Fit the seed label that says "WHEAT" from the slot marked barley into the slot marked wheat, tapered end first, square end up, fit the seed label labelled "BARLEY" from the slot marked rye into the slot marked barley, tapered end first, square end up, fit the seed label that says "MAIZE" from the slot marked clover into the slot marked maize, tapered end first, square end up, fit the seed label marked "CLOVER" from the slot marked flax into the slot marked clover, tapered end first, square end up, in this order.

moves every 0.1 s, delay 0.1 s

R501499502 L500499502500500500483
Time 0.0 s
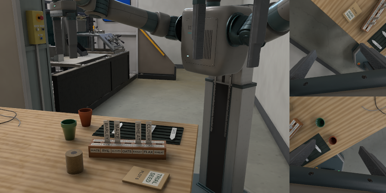C516 R427530474500600500442500581128e441483556 L535523384500600500442500581128e616469408

L497500504500502501500
L491503509499505502471
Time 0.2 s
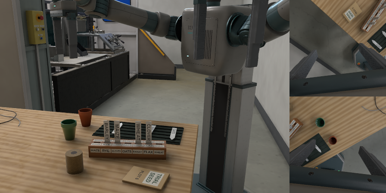C516 R427530474500600500442500581128e441483556 L535523384500600500442500582111e616469408

L481509517499509503500
R500499502 L469516525499513504483
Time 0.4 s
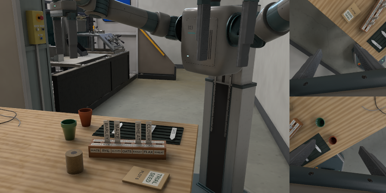C516 R427530474500600500442500581128e441483556 L534523386499600500444499583094e616469408

L460522533499515504500e475501497
L453525538498516505483e470500498
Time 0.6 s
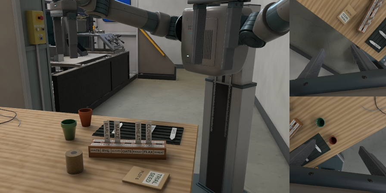C516 R427530474500600500442500581128e441483556 L528526389497600499451499587077e614470408

L450527541498516505500e467500498
L450529541499516505483e465503498
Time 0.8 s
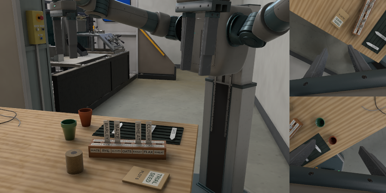C516 R427530474500600500442500581128e441483556 L520531395495600499459499591060e610469407

L451532541499517506500e463505498
L452535540499517506483
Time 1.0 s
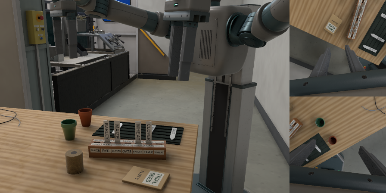C516 R427530474500600500442500581128e441483556 L510537403491600499470499595043e602470407

L454538538499517506500
L455541537499516506500
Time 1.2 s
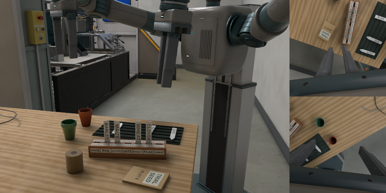C516 R427530474500600500442500581128e441483556 L504542408489599499477499597026e599470407

L460545533499516506500
L466548528499516506500e469522497
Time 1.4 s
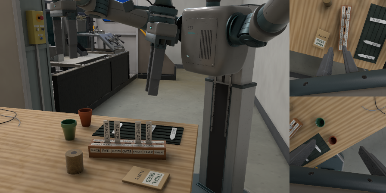C516 R427530474500600500442500581128e441483556 L497549414486599499486499599026e593472406

L476544520499515505500e478520497
L485536513499513505500
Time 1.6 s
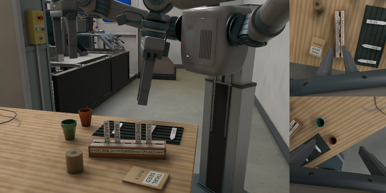C516 R427530474500600500442500581128e441483556 L491557418483599500495499600026e587476406

L494523507499510504500
L498512503
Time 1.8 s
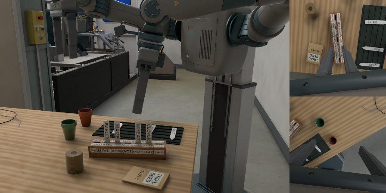C516 R427530474500600500442500581128e441483556 L489564420480598501504500600026e584480405

hold
L500500501
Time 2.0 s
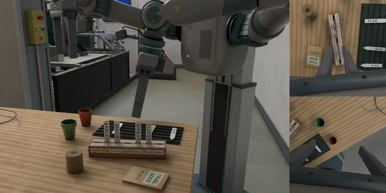C516 R427530474500600500442500581128e441483556 L489565420480598501506500600026e585480405

hold
hold
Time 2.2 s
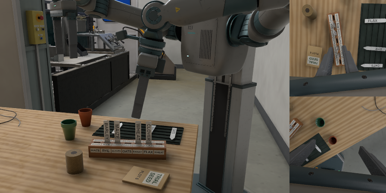C516 R427530474500600500442500581128e441483556 L489565420479598501506500600026e585481405

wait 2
L501498502
L501497503
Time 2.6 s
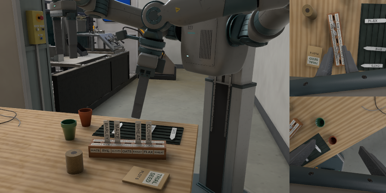C516 R427530474500600500442500581128e441483556 L489565420479598501506500600026e585481405

hold
hold
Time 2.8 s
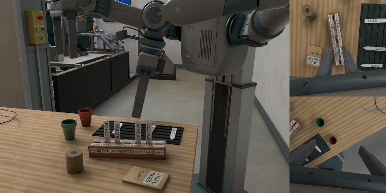C516 R427530474500600500442500581128e441483556 L489565420479598501506500600026e585481405

hold
L500500501
L500505500
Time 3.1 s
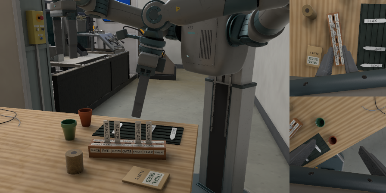C516 R427530474500600500442500581128e441483556 L489564421479598501506500600026e585480405

L500512499
L501524499
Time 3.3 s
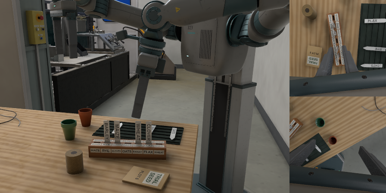C516 R427530474500600500442500581128e441483556 L489565420479598501506500600026e585481405

L501533500
L501539501e490517498
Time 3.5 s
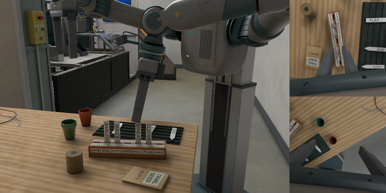C516 R427530474500600500442500581128e441483556 L489569420479598501506500600026e585482404

L500537501
L500529502
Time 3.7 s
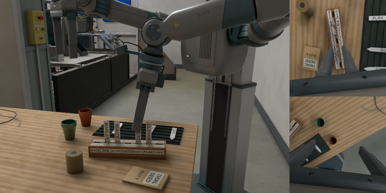C516 R427530474500600500442500581128e441483556 L489576420480598501506500600026e584485404

L501520502
L501511502
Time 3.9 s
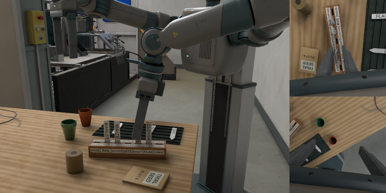C516 R427530474500600500442500581128e441483556 L489581420480598501506500600026e582487404

hold
hold
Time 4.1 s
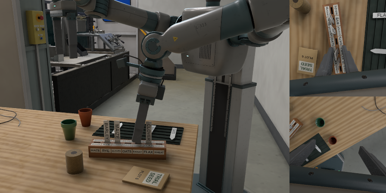C516 R427530474500600500442500581128e441483556 L489583420479598501506500600026e582489404

L500499501500499500474
hold
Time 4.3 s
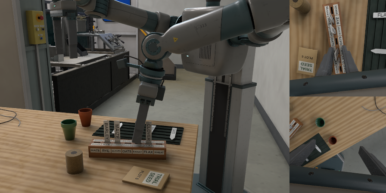C516 R427530474500600500442500581128e441483556 L489583420479598501506500600026e582489404

hold
hold
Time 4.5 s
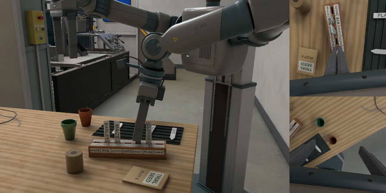C516 R427530474500600500442500581128e441483556 L489583420479598501505500600001e582489404

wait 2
L501491501
L501482501
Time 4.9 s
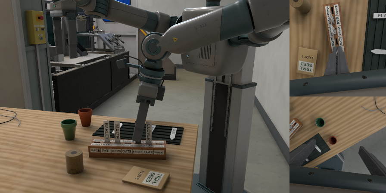C516 R427530474500600500442500581128e441483556 L489583420479598501505500600001e582489404

L500469501
L500459502
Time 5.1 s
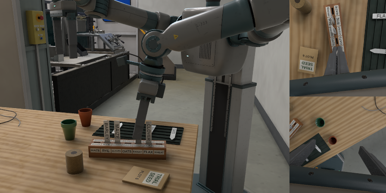C516 R427530474500600500442500581128e441483556 L489581420479598501505500600001e582488404

L500447502e503476505
L502440502e505472506
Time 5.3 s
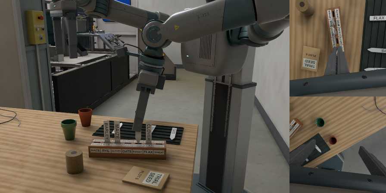C516 R427530474500600500442500581128e441483556 L489574420479598501505500600001e584486404

L513441501
L526451501
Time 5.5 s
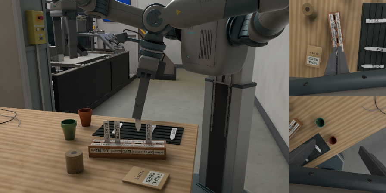C516 R427530474500600500442500581128e441482556 L489561420479598501505500600001e586479405

L540478499
L544505499500501499500
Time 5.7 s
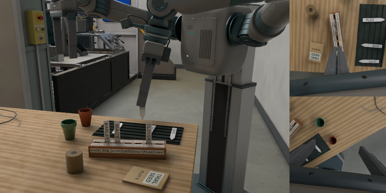C516 R427530474500600500442500581128e441483556 L493556420479598501505500600001e589478405

L534532499e524517494
L519547500e508522494
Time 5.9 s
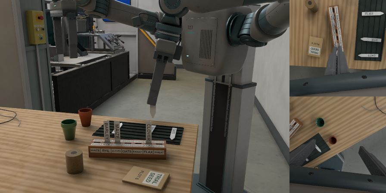C516 R427530474500600500442500581128e441483556 L501557419479598501506500600001e597478404

L506546501e495518496
L501535502
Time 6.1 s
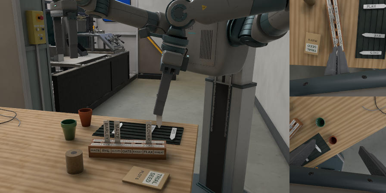C516 R427530474500600500442500581128e441483556 L504568419480598501506500600001e599483403

L500520502
L501508502
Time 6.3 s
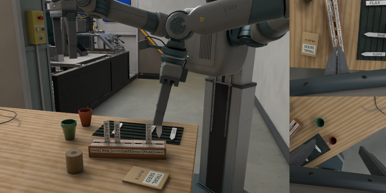C516 R427530474500600500442500581128e441483556 L503572419480598501506500600001e599484403

hold
hold
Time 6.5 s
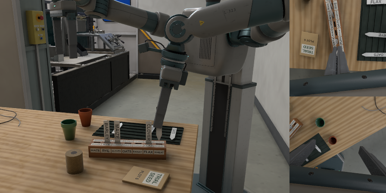C516 R427530474500600500442500581128e441483556 L504573419480598501506500600001e598485402

hold
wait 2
L500502501
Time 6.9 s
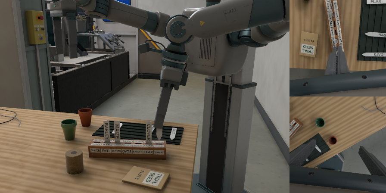C516 R427530474500600500442500581128e441483556 L504573419480598501506500600001e598485402

L501505501
L501509501
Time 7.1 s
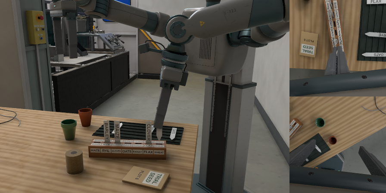C516 R427530474500600500442500581128e441483556 L504573419480598501506500600001e598485402

L501511501
L500513502
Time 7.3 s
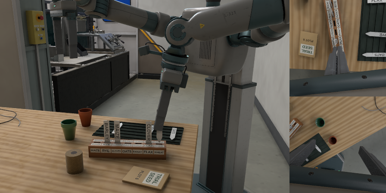C516 R427530474500600500442500581128e441483556 L504575419480598501506500600001e598486402

L500515502
L500516502
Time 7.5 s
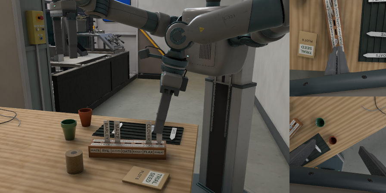C516 R427530474500600500442500581128e441483556 L504577419480598501506500600001e598487402

L500515501
L500512501499500501500
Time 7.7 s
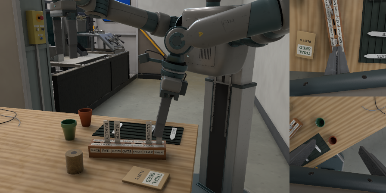C516 R427530474500600500442500581128e441483556 L504580419480598501506500600001e597488402

L501509501
hold
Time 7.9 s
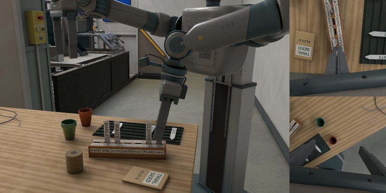C516 R427530474500600500442500581128e441483556 L504583419480598501506500600001e597490402

hold
hold
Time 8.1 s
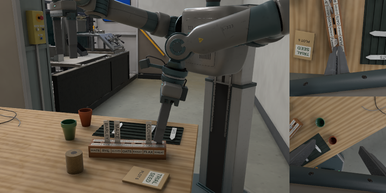C516 R427530474500600500442500581128e441483556 L504583419479598501506501600001e597490401

L500499502500500500525
hold
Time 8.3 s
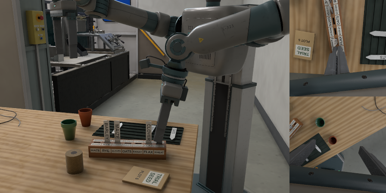C516 R427530474500600500442500581128e441483556 L504583419479598501506501600002e597490401

hold
hold
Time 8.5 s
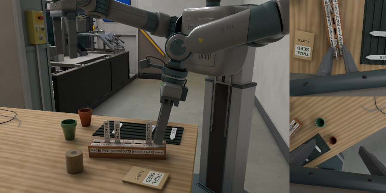C516 R427530474500600500442500581128e441483556 L504584419479598501506500600026e597490401

hold
hold
L500489501
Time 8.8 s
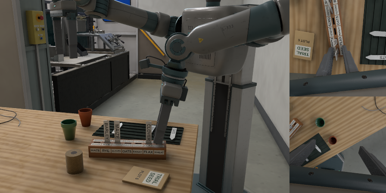C516 R427530474500600500442500581128e441483556 L504584419479598501506500600026e597490401

L500477501e500489502
L500458501e504482503
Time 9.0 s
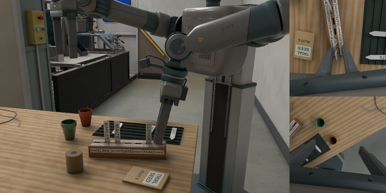C516 R427530474500600500442500581128e441483556 L504582419479598501506500600026e597490401

L497447502e501476505
L479452503e483478506
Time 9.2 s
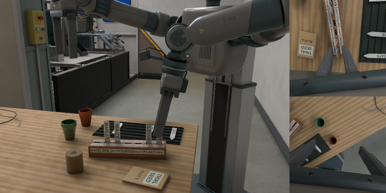C516 R427530474500600500442500581128e441483556 L504576419479598501506501600026e598487402

L458468504e460485507
L439485505500500501500e442491509
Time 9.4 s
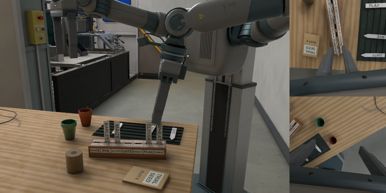C516 R427530474500600500442500581128e441483556 L501567419479598501506501600026e598483403

L431495506500500502500e435498511
L429499506500499503500e436503513
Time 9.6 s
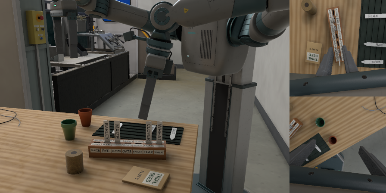C516 R427530474500600500442500581128e441483556 L490565420479598501506500600026e589481404

L432500506500499504500e438505515
L443500505
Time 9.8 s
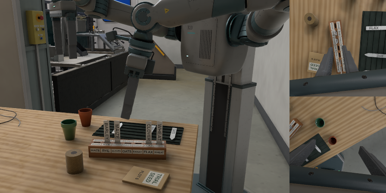C516 R426530474500600500442500581128e441483556 L479566420478597501506500600026e579481406

L457500504500500503500
L474500503
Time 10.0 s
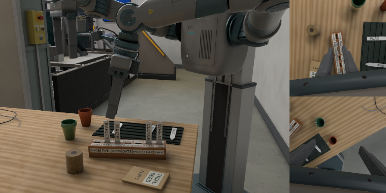C516 R427530474500600500442500581128e441483556 L469566421476597501505500600026e570482408

hold
R501499501
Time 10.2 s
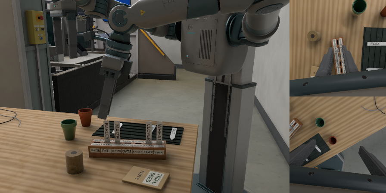C516 R427530474500600500442500581128e441483556 L465566421476597502506500600026e565483410

hold
hold
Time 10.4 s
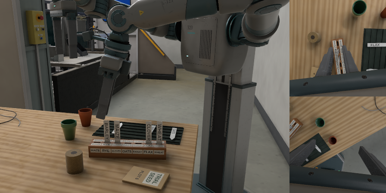C516 R427530474500600500442500581128e441483556 L464566422475597502506500600026e564483410

L501504500
L500511500
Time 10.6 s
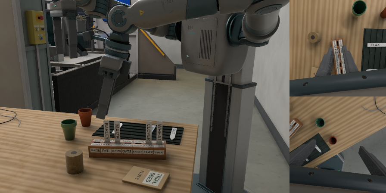C516 R427530474500600500442500581128e441483556 L464566422475597501506500600026e564483410

L501523500
L500532501e493517499
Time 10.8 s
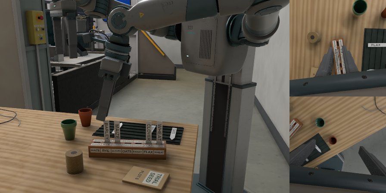C516 R427530474500600500442500581128e441483556 L464569421475597501506500600026e564485410

L501536501e493519499
L501534501e491518500
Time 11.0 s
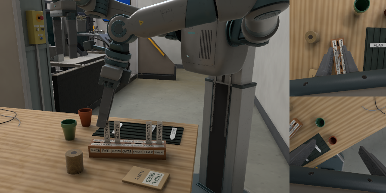C516 R427530474500600500442500581128e441483556 L464574421475597502506500600026e564486410

L501527501
L501519501
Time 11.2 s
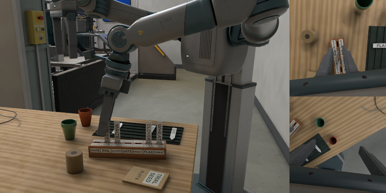C516 R427530474500600500442500581128e441483556 L464581421475597502506500600026e562490409

L500510501
L500504501
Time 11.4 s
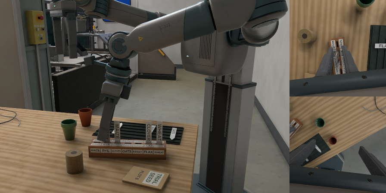C516 R427530474500600500442500581128e441483556 L464583421475597502506500600026e562491409

hold
L501499502500500501474
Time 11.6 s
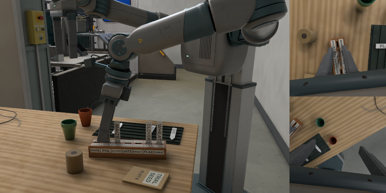C516 R427530474500600500442500581128e441483556 L464583421475597501506500600026e562491409

hold
hold
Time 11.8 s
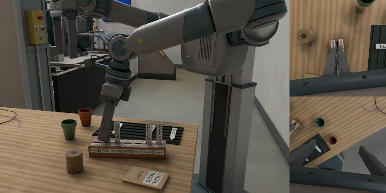C516 R427530474500600500442500581128e441483556 L464584421474597501506500600001e562491409

hold
L500499501
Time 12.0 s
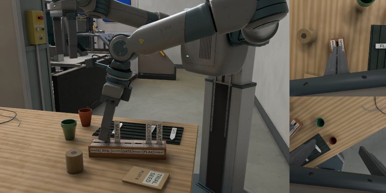C516 R427530474500600500442500581128e441483556 L464583421474597502506500600001e562491409

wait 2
L501492501
L501483501
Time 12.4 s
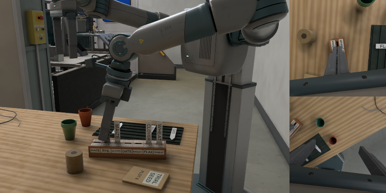C516 R427530474500600500442500581128e441483556 L464583421474597502506500600001e562492409

L500471501
L500462502e499481504
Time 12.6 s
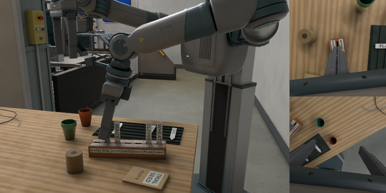C516 R427530474500600500442500581128e441483556 L464582421474597502506500600001e563491409

L500450502
L502442502
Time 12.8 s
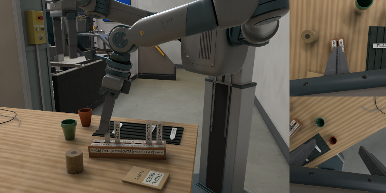C516 R427530474500600500442500581128e441483556 L464576421474596502506500600001e564488409

L510440501
L521446501
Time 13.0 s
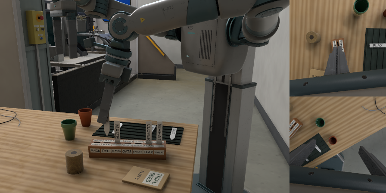C516 R427530474500600500442500581128e441483556 L464568421474596502506500600001e565483410

L538463500e534482494
L552482498
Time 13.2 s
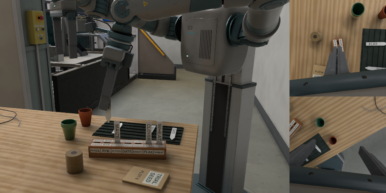C516 R427530474500600500442500581128e441483556 L466558421474596501506500600001e568479410

L555505498
L549523498
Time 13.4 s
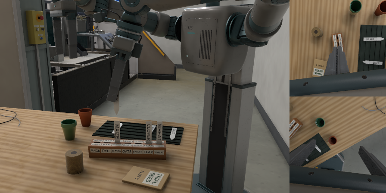C516 R427530474500600500442500581128e441483556 L474554421474596501506500600001e576476408

L532539499500500499500
L516548500e505522493
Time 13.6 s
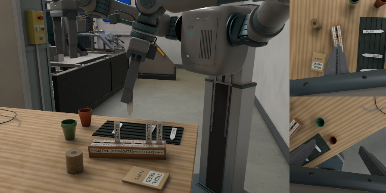C516 R427530474500600500442500581128e441483556 L483556420473596501505500600001e584478406

L505544502e494519496
L501533502e493514498
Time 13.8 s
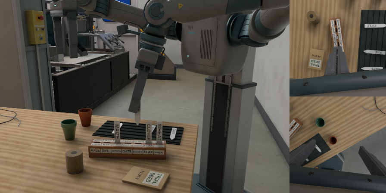C516 R427530474500600500442500581128e441483556 L487564420474597501506500600001e586482404

L501518502
hold
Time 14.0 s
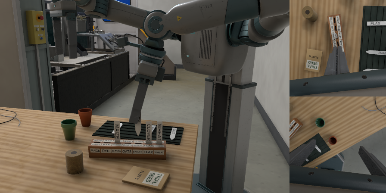C516 R427530474500600500442500581128e441483556 L487571420474597501506500600001e585484404

hold
hold
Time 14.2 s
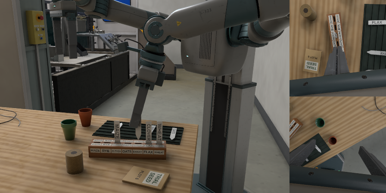C516 R427530474500600500442500581128e441483556 L487573420474597501506500600001e585485404

hold
hold
hold
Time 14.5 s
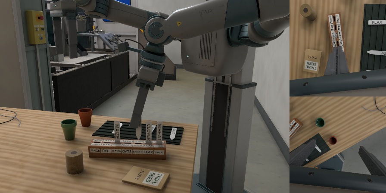C516 R427530474500600500442500581128e442483555 L487573420474597501506500600001e585485404

L500502502
L500506502
L500510502
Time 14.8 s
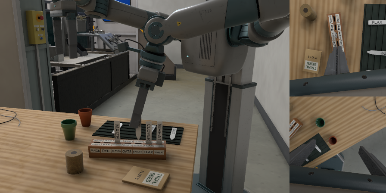C516 R427530474500600500442500581128e442483555 L487573420474597501506500600001e585485404

L500512501
L501514501
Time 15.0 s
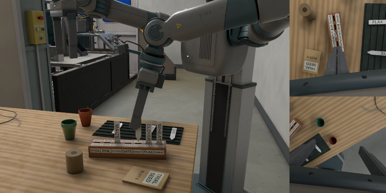C516 R427530474500600500442500581128e441483556 L487575420474597501506500600001e585487404

L501515501
L501515502
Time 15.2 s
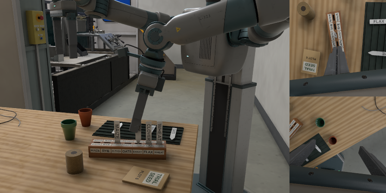C516 R427530474500600500442500581128e441483556 L487577420474597501506500600001e584487403

L500515502
L500512501
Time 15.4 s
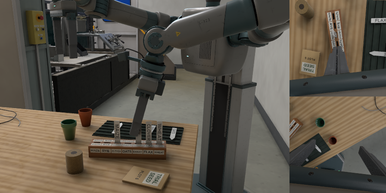C516 R427530474500600500442500581128e441483556 L487580420474597501505500600001e584489403

L500509501
L501505501
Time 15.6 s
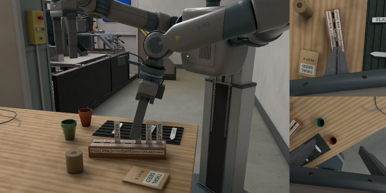C516 R427530474500600500442500581128e441483556 L487582420474597501506500600001e584490403

hold
hold
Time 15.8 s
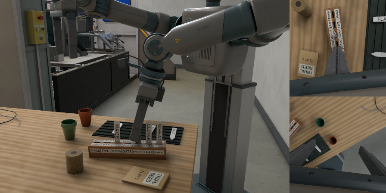C516 R427530474500600500442500581128e441483556 L487583420474597501506500600001e583491403

L500499501500500500525
hold
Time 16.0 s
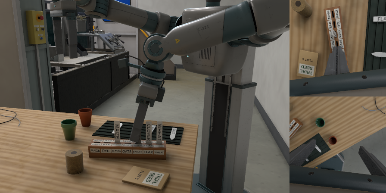C516 R427530474500600500442500581128e441483556 L487583420474597501506500600001e583491403

hold
L500499502
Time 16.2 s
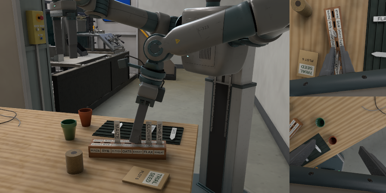C516 R427530474500600500442500581128e441483556 L487584420474597501506500600026e583491403

hold
hold
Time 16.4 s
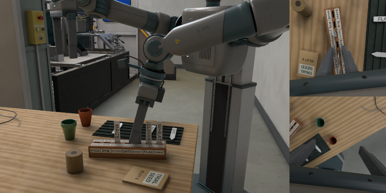C516 R427530474500600500442500581128e441483556 L487584420474597501506500600026e583491403

hold
hold
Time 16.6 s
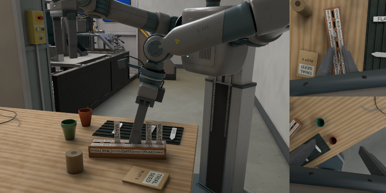C516 R427530474500600500442500581128e441483556 L487584420474597501506500600026e583491403

L500490501
L500479501e500488502
L500461501
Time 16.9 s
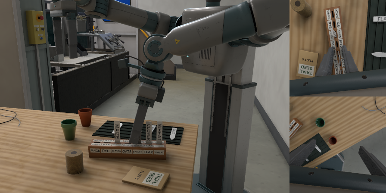C516 R427530474500600500442500581128e441483556 L487583420474597501506500600026e583491403

L498451502
L484453503
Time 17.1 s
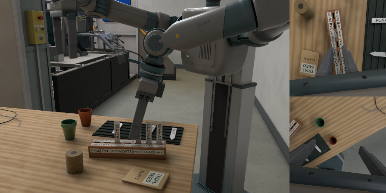C516 R427530474500600500442500581128e441483556 L487577420474597501506500600026e585486404

L469465504
L462482504
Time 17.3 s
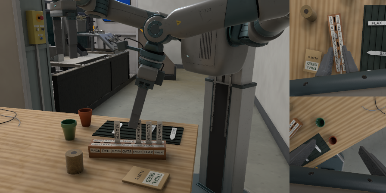C516 R427530474500600500442500581128e441483556 L486570420474597501505500600026e585484404

L466493504
L479498502e476498507
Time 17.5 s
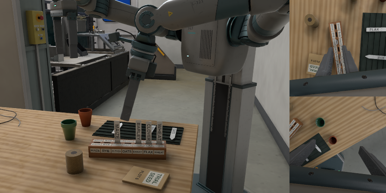C516 R427530474500600500442500581128e441483556 L479566420474597501506500600026e579483406

Le487499504
L498498501
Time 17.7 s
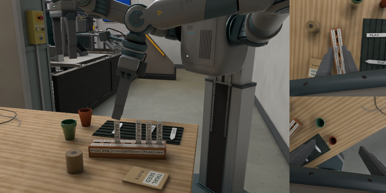C516 R426530474500600500442500581128e441483556 L474566421475597502506500600026e574483407

hold
hold
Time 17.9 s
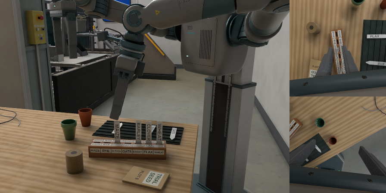C516 R427530474500600500442500581128e441483556 L474566421475597501506500600026e574482407

hold
hold
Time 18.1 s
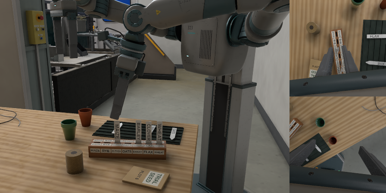C516 R427530474500600500442500581128e441483556 L474566421474597501506500600026e574482407

L500504501
L500511501
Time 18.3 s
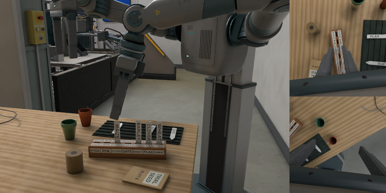C516 R427530474500600500442500581128e441483556 L474566421474597501506500600026e574482407

L500523501
L500532501
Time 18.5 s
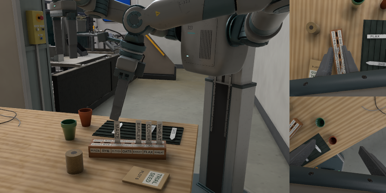C516 R427530474500600500442500581128e441483556 L474567421474597501506500600026e573483407

L500536501
L501534502e491517499
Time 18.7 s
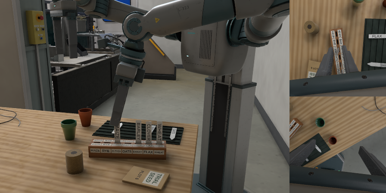C516 R427530474500600500442500581128e441483556 L473572421474597501506500600026e573485407

L501527502
L501519502
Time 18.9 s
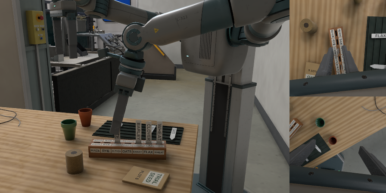C516 R427530474500600500442500581128e441483556 L473578421474597502506500600026e572488406

hold
L500504501
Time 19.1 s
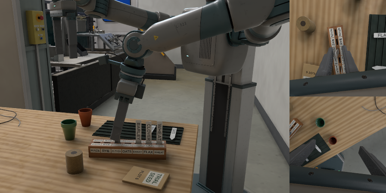C516 R427530474500600500442500581128e441482556 L474582421474597501506500600026e571490406

hold
L500499501500500500474
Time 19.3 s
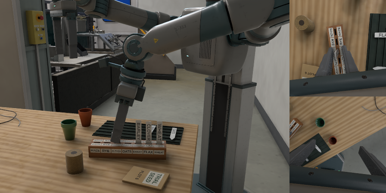C516 R427530474500600500442500581128e441482556 L474583421474597501506500600026e571490406

hold
hold
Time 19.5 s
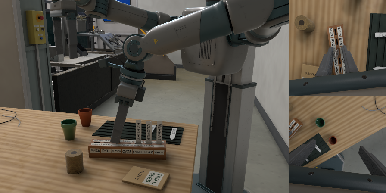C516 R427530474500600500442500581128e441482556 L474584421474597501506500600014e571491406

hold
hold
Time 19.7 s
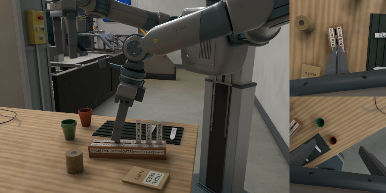C516 R427530474500600500442500581128e441482556 L474584421474597502506500600001e571491406

hold
L501492502
L501484502
L500472501
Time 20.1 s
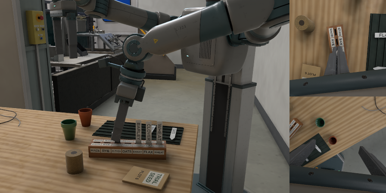C516 R427530474500600500442500581128e441482556 L474583421474597502506500600001e571490406

L499464501
L488460502e490483507
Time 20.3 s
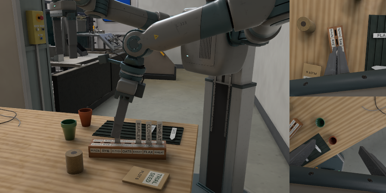C516 R427530474500600500442500581128e441482556 L474580421474597502506500600001e572489406

L475462503e477483512
L462478505
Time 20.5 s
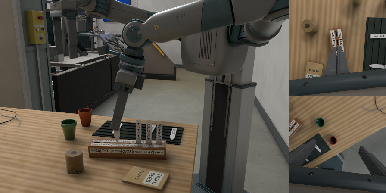C516 R427530474500600500442500581128e441483556 L472572421474597502505500600001e570484408

L458496505
L467512504
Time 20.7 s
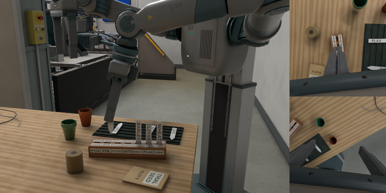C516 R427530474500600500442500581128e441483556 L467568421474597502506500600001e567483409

L481517502
L493512501
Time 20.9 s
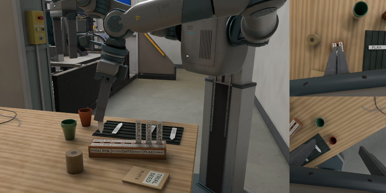C516 R426530474500600500442500581128e441483556 L459570422475597502506500600001e559486412

hold
hold
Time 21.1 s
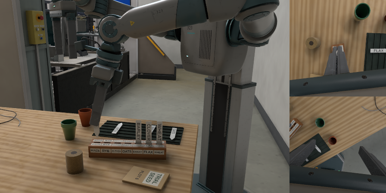C516 R427530474500600500442500581128e441483556 L459573422475597502506500600001e559487412

hold
L500500501
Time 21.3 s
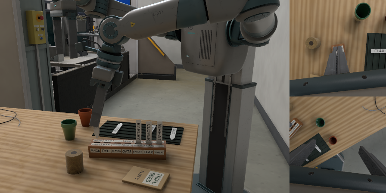C516 R427530474500600500442500581128e441483556 L459573422474597502506500600001e559487412

hold
hold
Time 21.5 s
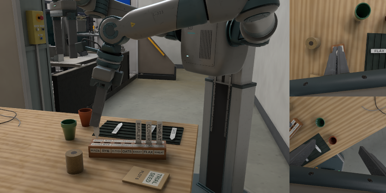C516 R427530474500600500442500581128e441483556 L459573422474597502506500600001e559487412

L501502501
L501505501
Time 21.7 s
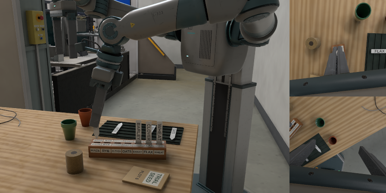C516 R427530474500600500442500581128e441483556 L458573421474597502506500600001e558487412

L501509501
L501512501
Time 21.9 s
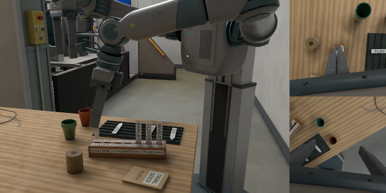C516 R427530474500600500442500581128e441483556 L459574421474597501506500600001e558488411

L501514501
L501515502
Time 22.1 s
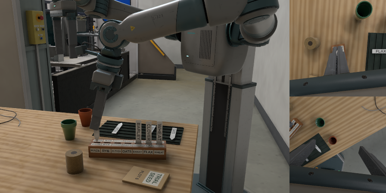C516 R427530474500600500442500581128e441483556 L459576421475597502506500600001e558489411

L500515501
L500515501e493508502
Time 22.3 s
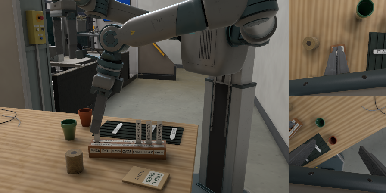C516 R427530474500600500442500581128e441483556 L459578421474597502505500600001e558490411

L500512501
L501509502
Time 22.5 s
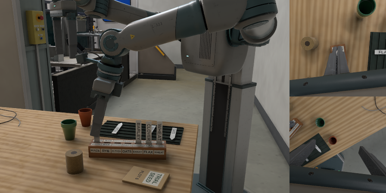C516 R427530474500600500442500581128e441483556 L459581421474597502505500600001e557492411

hold
hold
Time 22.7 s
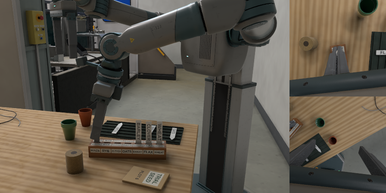C516 R427530474500600500442500581128e441483556 L458583421474597502505500600001e557492411

hold
hold
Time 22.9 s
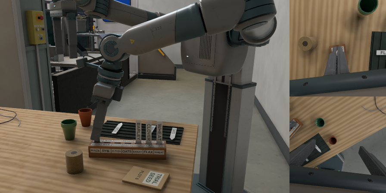C516 R427530474500600500442500581128e441483556 L459584422474597501506500600001e557492411

L500499501499500500525
hold
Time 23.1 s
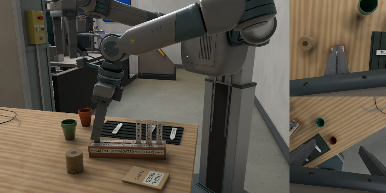C516 R427530474500600500442500581128e441483556 L459584421474597501505500600019e557492411

L500499501
L501499501500500500500
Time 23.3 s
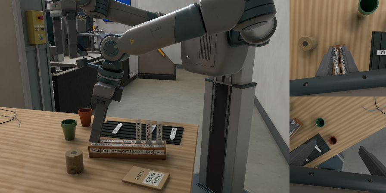C516 R427530474500600500442500581128e441483556 L459584421474597501506501600026e557492411

L501499501
hold
hold
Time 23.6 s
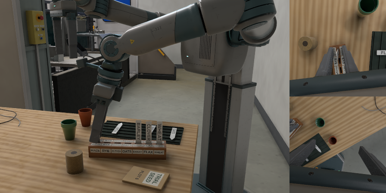C516 R427530474500600500442500581128e441483556 L459584421474597501506500600026e557492411

L500490501
L500478501
L500460501
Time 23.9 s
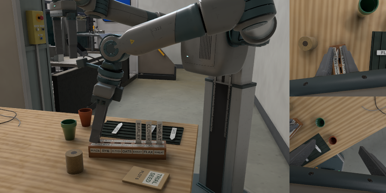C516 R427530474500600500442500581128e441483556 L459584421475597501506500600026e557492411

L504448502e506476502
L521452501
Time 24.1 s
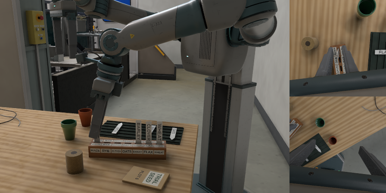C516 R427530474500600500442500581128e441483556 L458579421474597501505500600026e558490411

L540465500500500499500
L558483498
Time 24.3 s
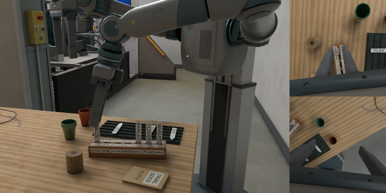C516 R427530474500600500442500581128e441482556 L461568421474597501505501600026e564483410

L566493497500500498500e554494484
L569499497e557498485
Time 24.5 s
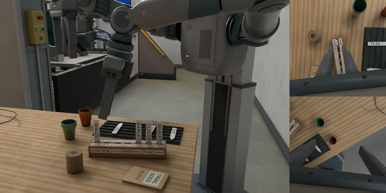C516 R427530474500600500442500581128e441483556 L468566421474597501506501600026e568482409

L567501497500500497500e555499488
L556501499
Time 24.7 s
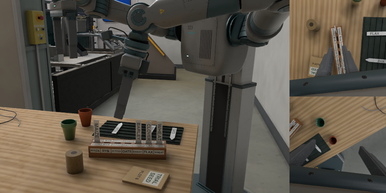C516 R427530474500600500442500581128e441483556 L479565420475597501505501600026e578481406

L543501499
L525500500
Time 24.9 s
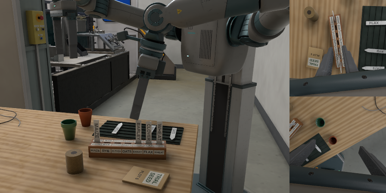C516 R427530474500600500442500581128e441483556 L490566420476597500505501600026e588481404

L512500501
hold
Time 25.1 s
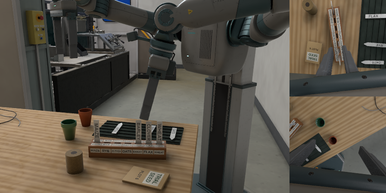C516 R427530474500600500442500581128e441483556 L495566419477597501505501600026e593482403

hold
hold
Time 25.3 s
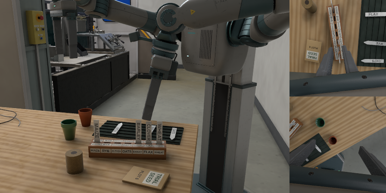C516 R427530474500600500442500581128e441483556 L496566419477597501505500600026e593482403

hold
L501504502
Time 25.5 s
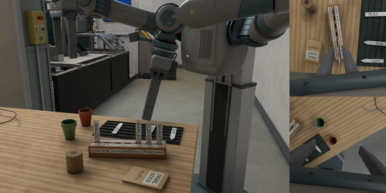C516 R427530474500600500442500581128e441483556 L496566419477597501505500600026e593482403

L501511502
L501523502500500499500
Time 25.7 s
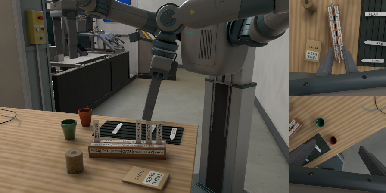C516 R427530474500600500442500581128e441483556 L496567419477597501505500600026e593482403

L501532501
L500535501e489515498
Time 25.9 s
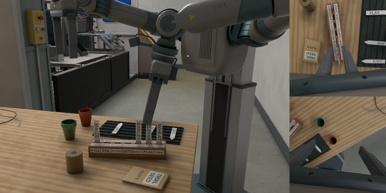C516 R427530474500600500442500581128e441483556 L496572420478598501505500600026e592485403

L500534501e491514498
L500526501e491511499
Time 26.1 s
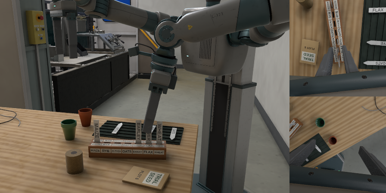C516 R427530474500600500442500581128e441483556 L496578419478598501505500600026e591487403

L501519502
hold
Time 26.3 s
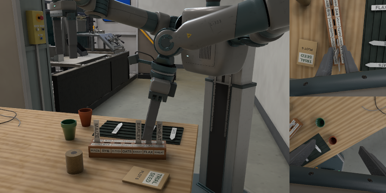C516 R427530474500600500442500581128e441483556 L496581419478598501505500600026e590488402

L501504502
hold
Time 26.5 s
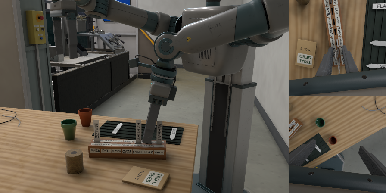C516 R427530474500600500442500581128e441483556 L496583419478598501505500600026e590489402

L500500501500500500474
L500499501
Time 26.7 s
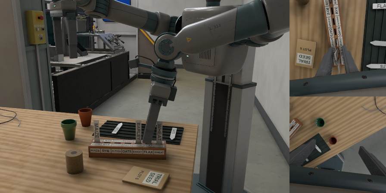C516 R427530474500600500442500581128e441483556 L496583420478598501505500600026e590489402

hold
hold
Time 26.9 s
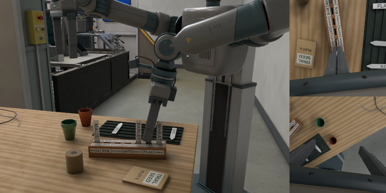C516 R427530474500600500442500581128e441483556 L496584419478598501505500600001e590490402

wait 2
L500492502
L500483502
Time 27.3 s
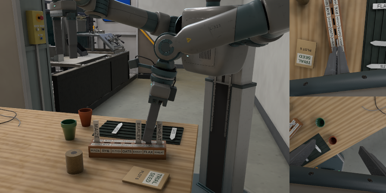C516 R427530474500600500442500581128e441483556 L496583419478598501505500600001e590489402

L500472502
L501462501
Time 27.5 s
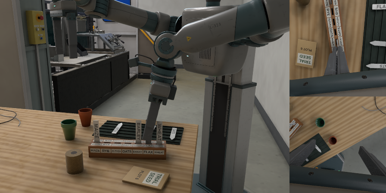C516 R427530474500600500442500581128e441483556 L496582419478598501505500600001e590489402

L500450501e506479504
L499442502e504473506
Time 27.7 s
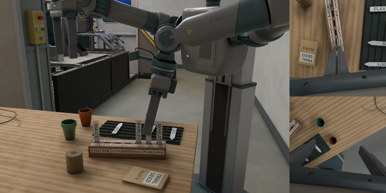C516 R427530474500600500442500581128e441483556 L496577419478598501505500600001e591487403

L491440502
L480446503
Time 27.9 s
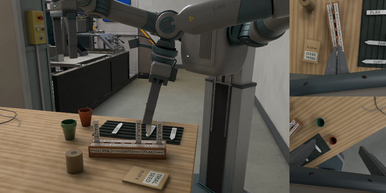C516 R427530474500600500442500581128e441483556 L496568419478597501505500600001e593483403

L462463504
L449482505
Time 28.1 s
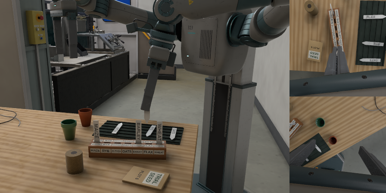C516 R427530474500600500442500581128e441483556 L494558420478598501505500600001e592478405

L446506505e444502511
L453524504e449509510
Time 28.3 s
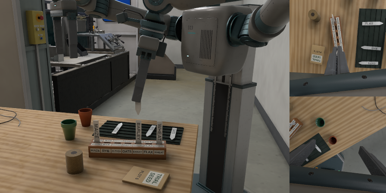C516 R427530474500600500442500581128e441483556 L486554420478598501506500600001e584476406

L470540503
L486547502
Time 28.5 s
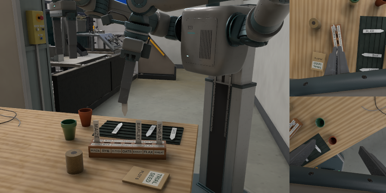C516 R426530474500600500442500581128e441483555 L477557421479598501506500600001e575477408

L496543501
L500533501
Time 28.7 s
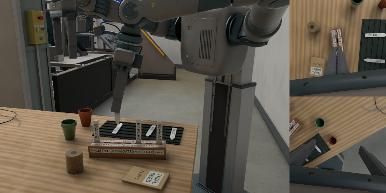C516 R427530474500600500442500581128e441483556 L474564421479598501505500600001e571480408

L501519501
hold
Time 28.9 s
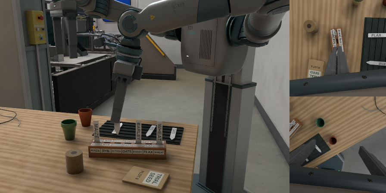C516 R427530474500600500442500581128e441483556 L474571421479598501505500600001e570484408

hold
L500499501
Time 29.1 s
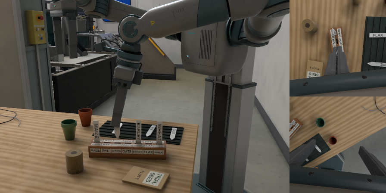C516 R427530474500600500442500581128e441483556 L474573421478598501505500600001e570485408

hold
hold
L500502501
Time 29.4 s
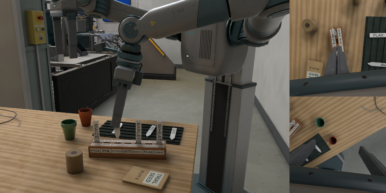C516 R427530474500600500442500581128e441483556 L474573421478598501505500600001e570485408

L501506501
L501509501
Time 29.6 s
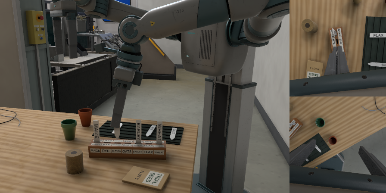C516 R427530474500600500442500581128e441483556 L473574421478598501505500600001e570485408

L501511501
L500513501e493506501
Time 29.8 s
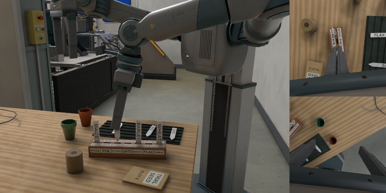C516 R427530474500600500442500581128e441483556 L474575421478598501505500600001e570486407

L500515501
L501516501
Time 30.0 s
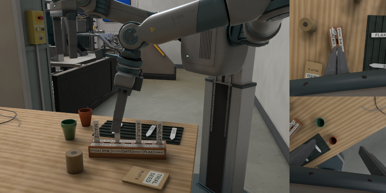C516 R427530474500600500442500581128e441483556 L474578421478598501505500600001e570487407

L501515502
L501512502
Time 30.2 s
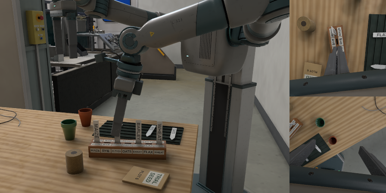C516 R427530474500600500442500581128e441483556 L474581421478598501505500600001e569488407

L500508501
L500504501
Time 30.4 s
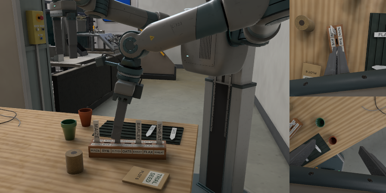C516 R427530474500600500442500581128e441483556 L474583421478598501505500600001e569489407

L500502501
hold
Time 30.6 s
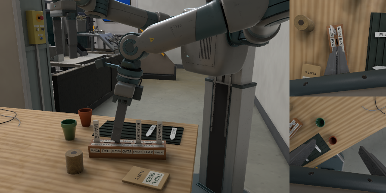C516 R427530474500600500442500581128e441483556 L474584421478598501505500600001e568490407

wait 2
L501499502500500500525
hold
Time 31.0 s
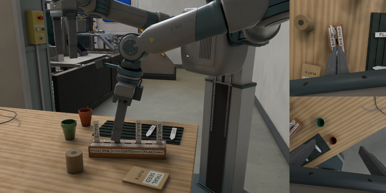C516 R427530474500600500442500581128e441483556 L474584421478598501505500600001e568490407

hold
L500499501
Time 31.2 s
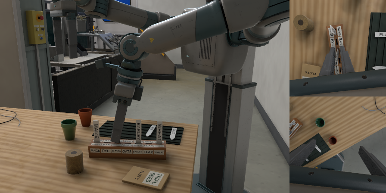C516 R427530474500600500442500581128e441483556 L474584421478598501505500600026e568490407

L500497501
L500489501
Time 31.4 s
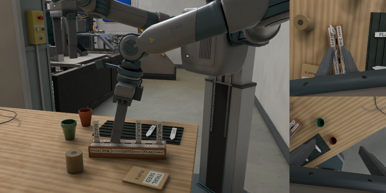C516 R427530474500600500442500581128e441483556 L474584421478598501505500600026e568490407

L500478501
L500460501e503482503
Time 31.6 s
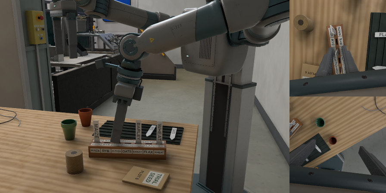C516 R427530474500600500442500581128e441483556 L474583421478598501505500600026e568490407

L501444502e505474504
L503434502e508469505
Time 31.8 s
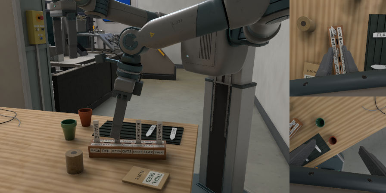C516 R427530474500600500442500581128e441483556 L473576421478598501505500600026e570485408

L506432502e510470505
L508443501e509477504
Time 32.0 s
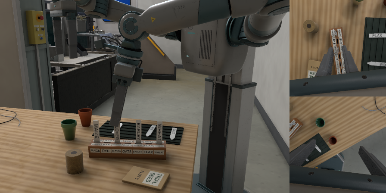C516 R427530474500600500442500581128e441482556 L474568421478597501505500600026e571482408

L507456501e506482504
L505475501
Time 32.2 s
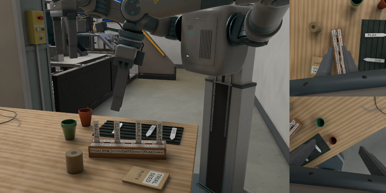C516 R427530474500600500442500581128e441483556 L475557421478597501505500600026e573477409

hold
L501495501
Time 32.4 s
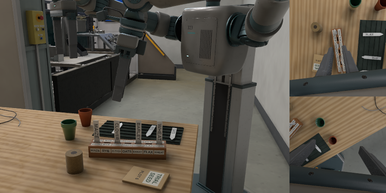C516 R427530474500600500442500581128e441483556 L476552421478598501505500600026e575475409

hold
hold
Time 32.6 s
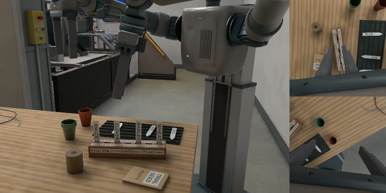C516 R427530474500600500442500581128e441483556 L476551421478598501505500600026e575474409

hold
hold
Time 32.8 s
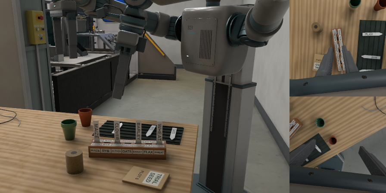C516 R427530474500600500442500581128e441483556 L476551421478598501505500600026e575474409

hold
hold
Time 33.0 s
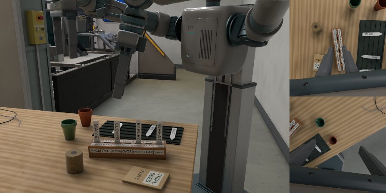C516 R427530474500600500442500581128e441483556 L476551421478598501505500600026e575474409

hold
hold
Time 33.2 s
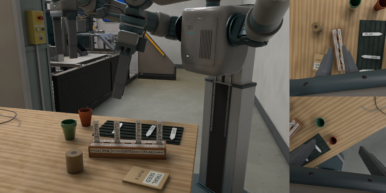C516 R427530474500600500442500581128e441483556 L476551421478598501505500600026e575474409

hold
hold
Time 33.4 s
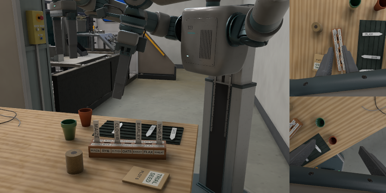C516 R427530474500600500442500581128e441483556 L476551421478598501505500600026e575474409

done
